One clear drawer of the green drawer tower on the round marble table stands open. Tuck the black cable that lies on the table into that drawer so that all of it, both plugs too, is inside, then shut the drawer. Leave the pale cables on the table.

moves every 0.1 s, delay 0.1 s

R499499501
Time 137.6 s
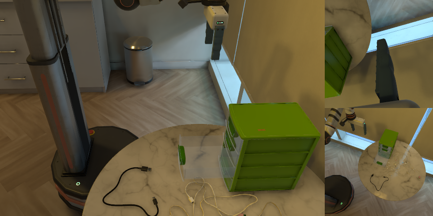C538 R539590449500600500496500600096e476556460

R499502501
R499508501e500508500
R499515501e500517500
R499522501e500522500
R500526501e499522499
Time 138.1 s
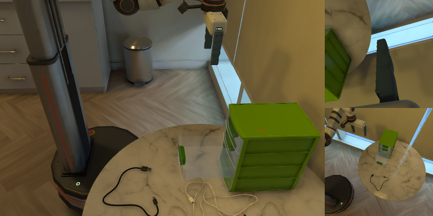C538 R539595449500600500496500600096e476560460

R499523501e499521500
R499520500e500520500
R499519501e500520500
R499518501e500520500
R499518501e500520500
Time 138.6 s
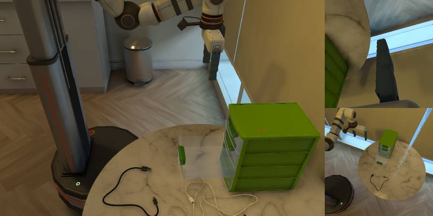C538 R539608449500600500496500600096e476571460

R500516501e501519500
R500510501e502516500
hold
R499499501
hold
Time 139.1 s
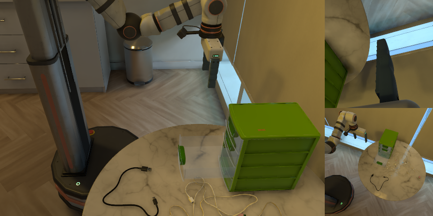C538 R539614449500600500496500600096e477580460

hold
hold
R498500500
R495503495498498500500
R488509487495494500500
R479516478493489501500
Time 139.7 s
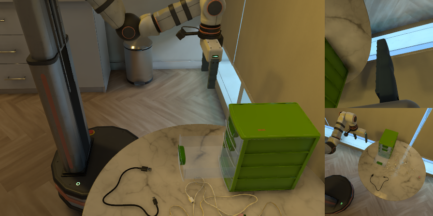C538 R538615447500600498493502600096e476580460

R470520469490484503500
R461521462486480505500
R454519456484476507500
R448514454482471510500
R444507454481468513500
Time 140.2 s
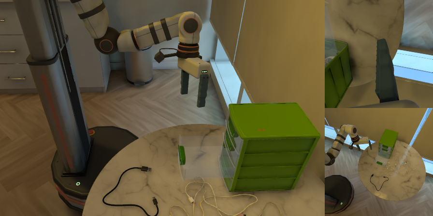C538 R518625426497596474456522587096e459589453

R444500456481467516500
R447493460481467518500
R452487466482468520500
R459483473484471521500
R467482480487474520500
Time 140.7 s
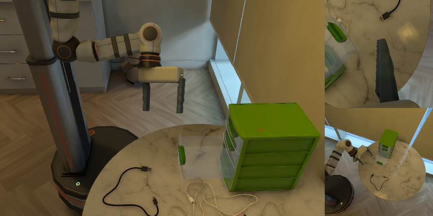C538 R490622404496579439408521533096e429591443

R476484486489479517500
R483487490492485513500
R490492495495491508500
R496496499498496504500
hold
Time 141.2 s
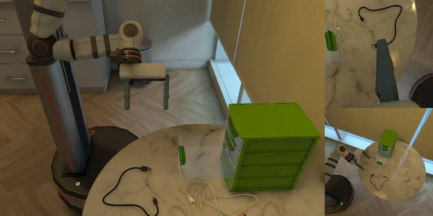C538 R479615397500568427400501501096e414585437

hold
hold
hold
hold
R501500502
hold
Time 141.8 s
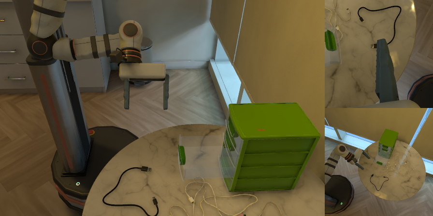C538 R479615397499568427400500501096e414585437

hold
R499503497500499500460
R497506492500497500460
R495511484499495500460
R493516477499492500460
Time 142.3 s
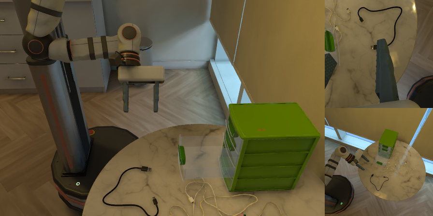C538 R479617395502568427400500498056e412584434

R490521468500489500475
R488525462500488500500
R488527460500487500500
R488528459500486500500
R488528460499486499500
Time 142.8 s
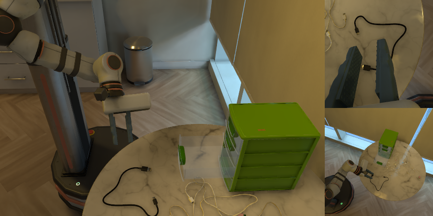C538 R473631374517568428403500476027e408560407

R488526462499486499500
R489522467500488500500
R491518474500491500500
R495512483500493500500
R497507491500496500500
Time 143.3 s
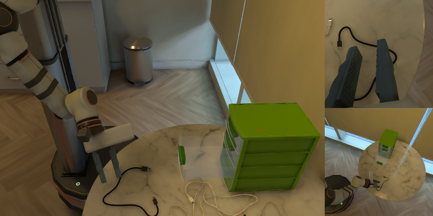C538 R467643356533567433410500456027e409554402

R499503497
R500501500
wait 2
R501499501
hold
R501499501
R501498501
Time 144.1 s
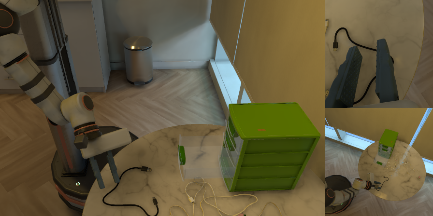C538 R466645354534567434411500454027e409555403

hold
hold
hold
R501504499
R500511498
R499519496500499500500
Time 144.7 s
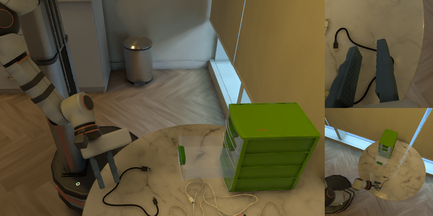C538 R467645354534567434411500454027e409556403

R499525495
R499524496
R500519498
R501515499
R501512499
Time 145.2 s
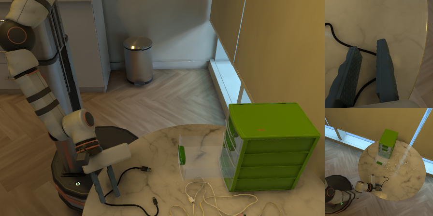C538 R466657351535567434412500453027e412569411

R501510499
R501508500
R500505501
R500501501500500501500
hold
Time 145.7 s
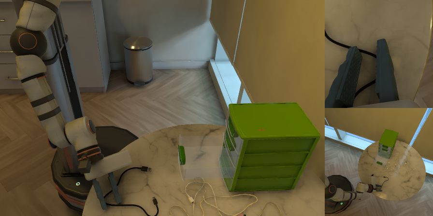C538 R466662350535566434412500453027e417573413

hold
R500501501501500501472
hold
hold
hold
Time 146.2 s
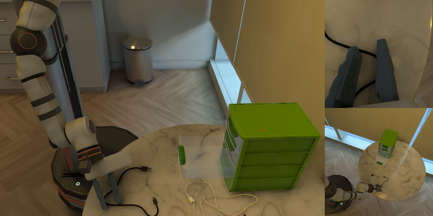C538 R466662350535567434412500453027e417573413

hold
hold
hold
hold
hold
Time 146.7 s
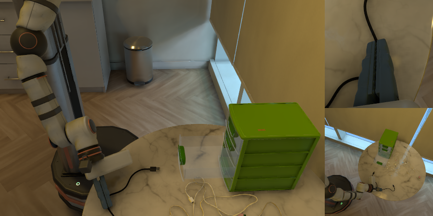C538 R467662351535567435412500453001e417573413

hold
hold
R499495499
R500488499
R503477500499501500500
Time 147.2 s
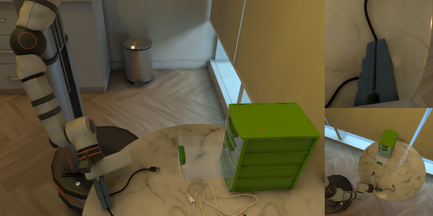C538 R466661350534567435412500453001e416573413

R506470501499503499500
R514468502500509500500
R523468502500514501500
R527471502501517501500
R528472502501518501500
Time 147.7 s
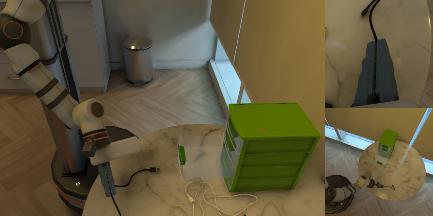C538 R472646350526568431406501465001e413563406

R529470503501518501500
R529468504501517500500
R530465504500516500500
R530460503500515501500
R528456504500511501500
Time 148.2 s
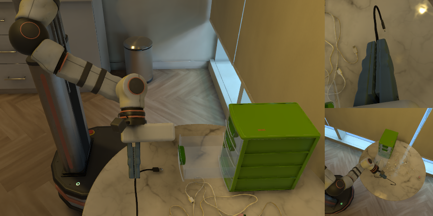C538 R488630352503570428400500497001e426565402

R525454504499507500500
R521452504498504500500
R519451504498502500500
R519451504498502500500
R519453504498501500500
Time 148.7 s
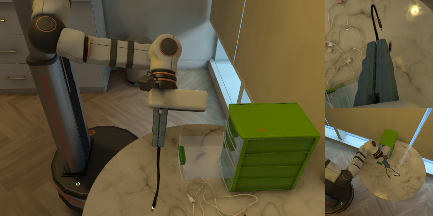C538 R501604354493569428400500510001e438560398

R520459507498498501500
R520467511498494501500
R521478516498489500500
R522488520498485499500
R521495522498483499500
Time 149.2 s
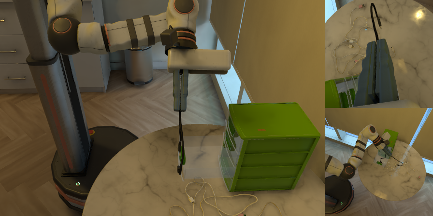C538 R512585358497567426400500504001e448563401

R521499522498482500500
R520501523498482500500
R520501523498482499500
R520501523498482499500
R518502523499483500500
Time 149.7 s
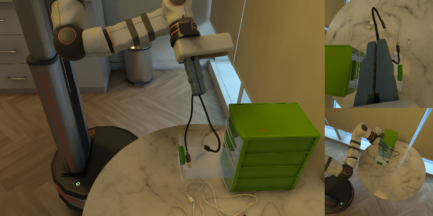C538 R524583371525564427405500468001e447570406

R515501519499486500500
R511500513499490500500
R505500507
R502500503
hold
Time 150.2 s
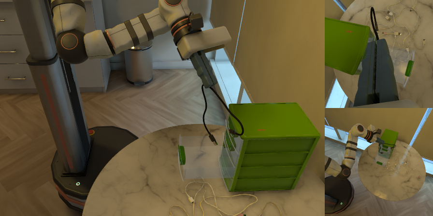C538 R531584379540562433415499448001e447574410

hold
hold
hold
R499500501
R498501501
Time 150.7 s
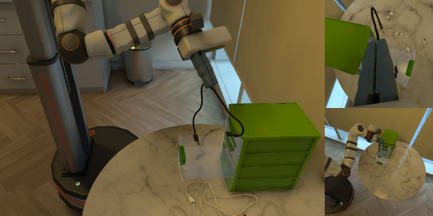C538 R531584379540563433415499448001e447574410

hold
hold
hold
hold
R500499501
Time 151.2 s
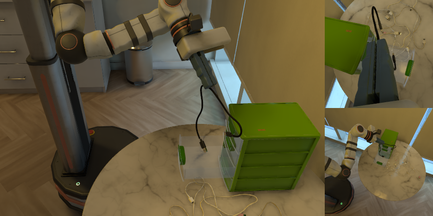C538 R531584379540563433415499448001e446574410

hold
hold
hold
hold
hold
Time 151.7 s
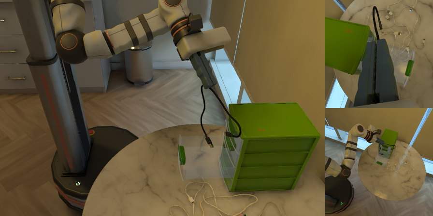C538 R531584379540563433415499448001e446574409

hold
hold
hold
hold
hold
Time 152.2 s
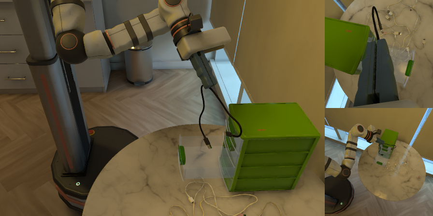C538 R531584379540563433415499448001e446574409

hold
hold
hold
hold
hold
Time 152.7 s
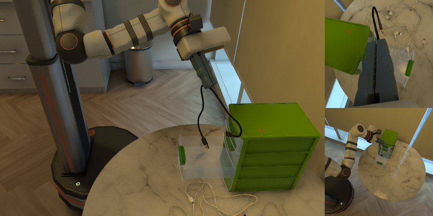C538 R531584379540563433415499448001e446574409

hold
hold
hold
R500500501500499500500
R500505501500497500500
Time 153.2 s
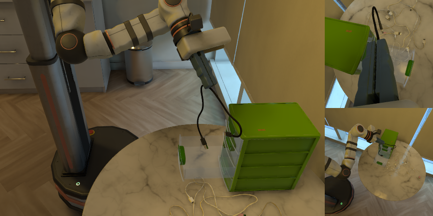C538 R531584379540563433415499448001e446574409

R500512501500494500500
R501521501500490499500
R500529501500486499500
R497533503500485500500
R494533507501486500500
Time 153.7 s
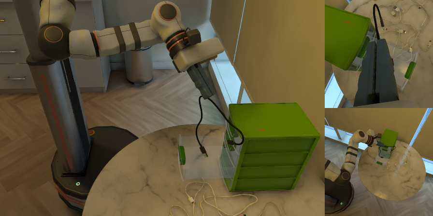C538 R531591379548562438422500438001e437566402

R489531512501490500500
R484528515500494500500
R480525515500496500500
R479525514501496501500
R478524510501495501500
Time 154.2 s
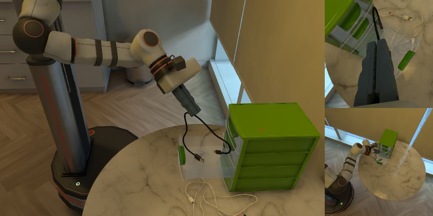C538 R525608384559562449435500424001e426563401

R477523506501495501500
R476522503501494502500
R477521503502493503500
R482519502502494503500
R489516500501495502500
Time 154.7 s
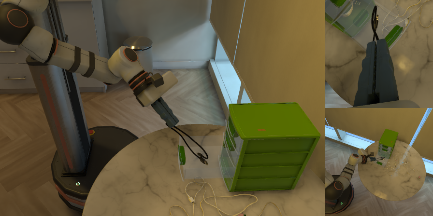C538 R510622388563565458444500417001e419554398

R502512497501495502500
R514508495502495503500
R522505494502496503500
R527503493501496503500
R528503493501495503500
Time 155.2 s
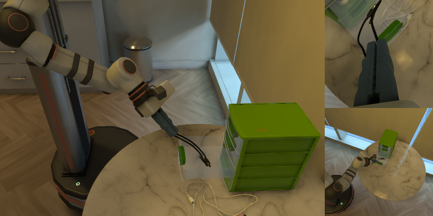C538 R512628386564569465452500412001e419560401

R526503494502495502500
R520502496501497502500
R514500497501498502500
R507500499
hold
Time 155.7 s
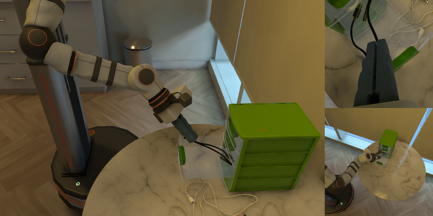C538 R525630382563573472459500409001e427570406

R500499501
hold
hold
hold
R501503499
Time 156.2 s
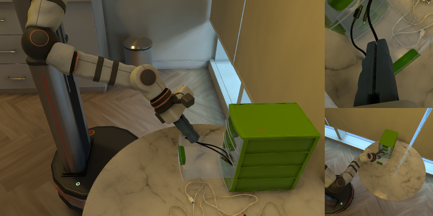C538 R526630382562573472459500409001e428570406

R503507498
R505511497500499500500
R505514495500498501500
R505515495
R506515495500499501500
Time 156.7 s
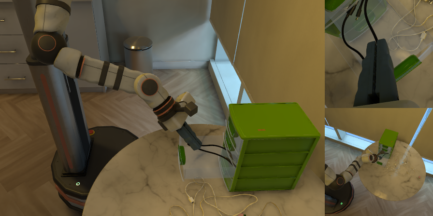C538 R528636380562573473460500408001e431574410

R506515495500499501500
R505514495500499501500
R504512496
R503508498501499500500
R501503500
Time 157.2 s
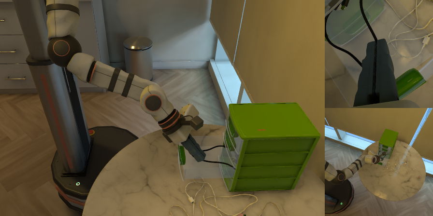C538 R531644377562574474462500408001e438579415

hold
hold
hold
hold
R500499500
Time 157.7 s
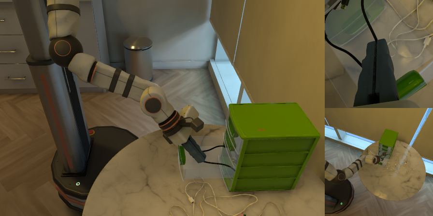C538 R531644377562574475463500407001e439580416

hold
R500499500
hold
hold
R500500501499500500517
hold
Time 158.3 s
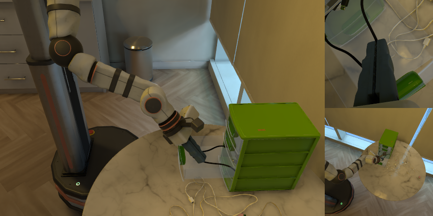C538 R531644376562574475463500407001e439579415

R500499501500500500500
hold
hold
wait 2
R499494500
R497487499
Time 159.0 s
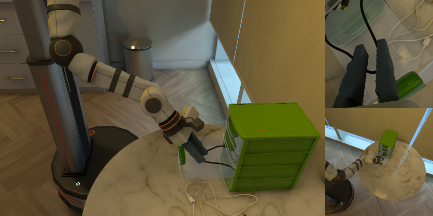C538 R531644376562574475463500407018e439580416

R493479499500500499500
R490473499499500498500
R485473499498502498500
R480476499498503497500
R474484498497506495500
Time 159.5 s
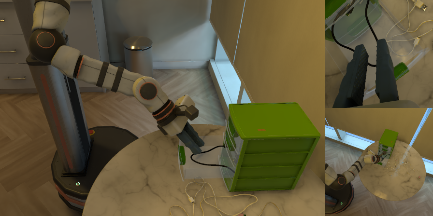C538 R527633375563573473461499408018e430570406

R467493498497509494500
R463500498497509494500
R463504498497510494500
R470509498497510495500
R480516499497508496500
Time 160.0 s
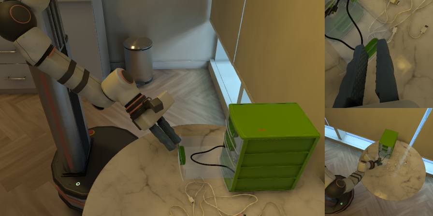C538 R509629373565564460447500415018e421552396

R490524499498507497500
R498529500498507498500
R502526502499505498500
R502518503500503499500
R500509501
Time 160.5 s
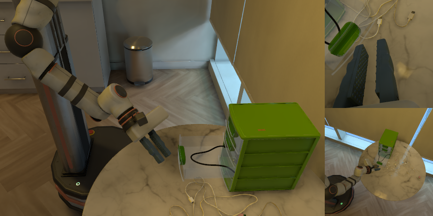C538 R504642373562559448436500423018e416571412

R500502501
hold
hold
hold
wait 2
R501500501
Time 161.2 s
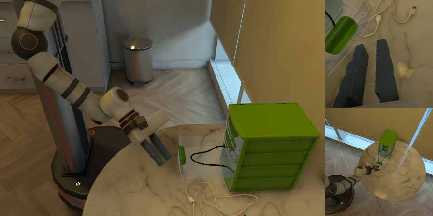C538 R504644373562559448435500424018e417574414

hold
hold
R505499501
R510499501
R513500501
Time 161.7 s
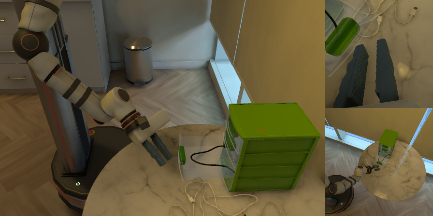C538 R505644373562559448436500424018e418574414

R516499502
R519499502
R522500502
R526500502
R528499502
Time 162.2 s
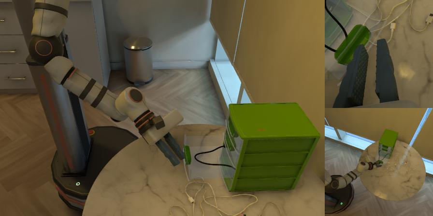C538 R516644374562559448435500424018e425580418

R529499502
R528499502
R528499502
R528499502
R526499502
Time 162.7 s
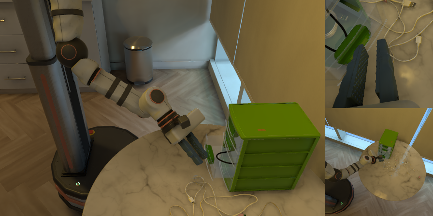C538 R532644374562559448435500424018e439585424

R524499502
R518499502
R512499502
R509499501
R507499501
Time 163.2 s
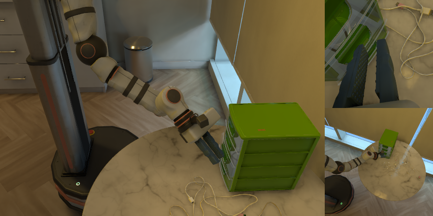C538 R542644375562559448435500424018e452585428

R504500501
R501499501
R497498500
R492497500
R485494500
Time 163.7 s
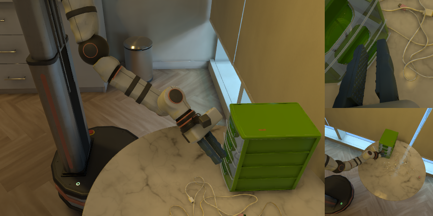C538 R543644375562559448435500424018e454585429

R479491500500500501500
R477491500
R478492500
R484494500
R490496500501501500500
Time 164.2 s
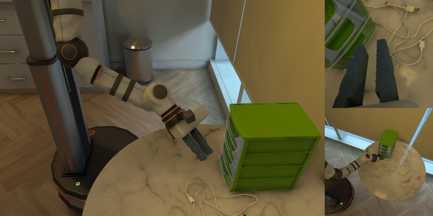C538 R532640374561560448436500423018e440585424

R496498501
R499499501500500501500
hold
hold
R497496500499500500540
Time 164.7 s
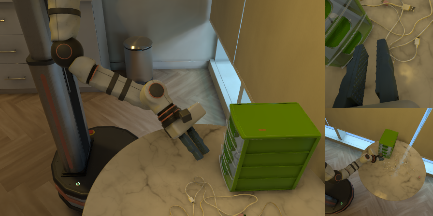C538 R530639374561561449435500424018e437584422

R493491500500500500540
R487483500501500500540
R481477499501501501540
R479475499501501502524
R480476500
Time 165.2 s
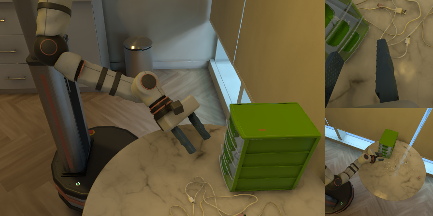C538 R525632374560561449435500424058e429579415

R485482500
R491489500500501501500
R497495501
hold
hold
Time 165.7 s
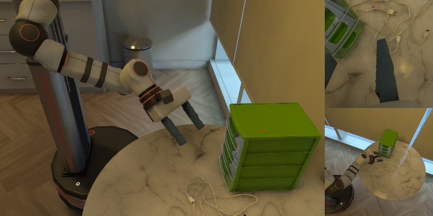C538 R518624374559563449434500424070e423566404

hold
hold
hold
hold
hold
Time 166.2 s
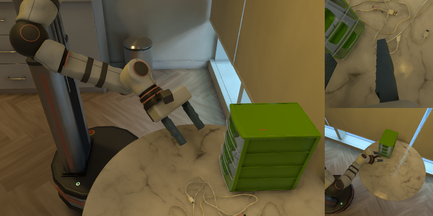C538 R518624374559563449434500425070e423566404

hold
hold
hold
hold
hold
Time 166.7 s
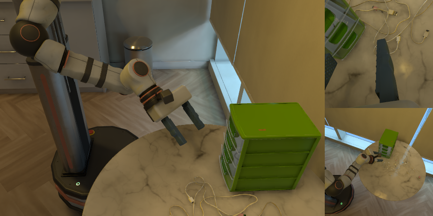C538 R518624374559563449434500425070e423566404

done
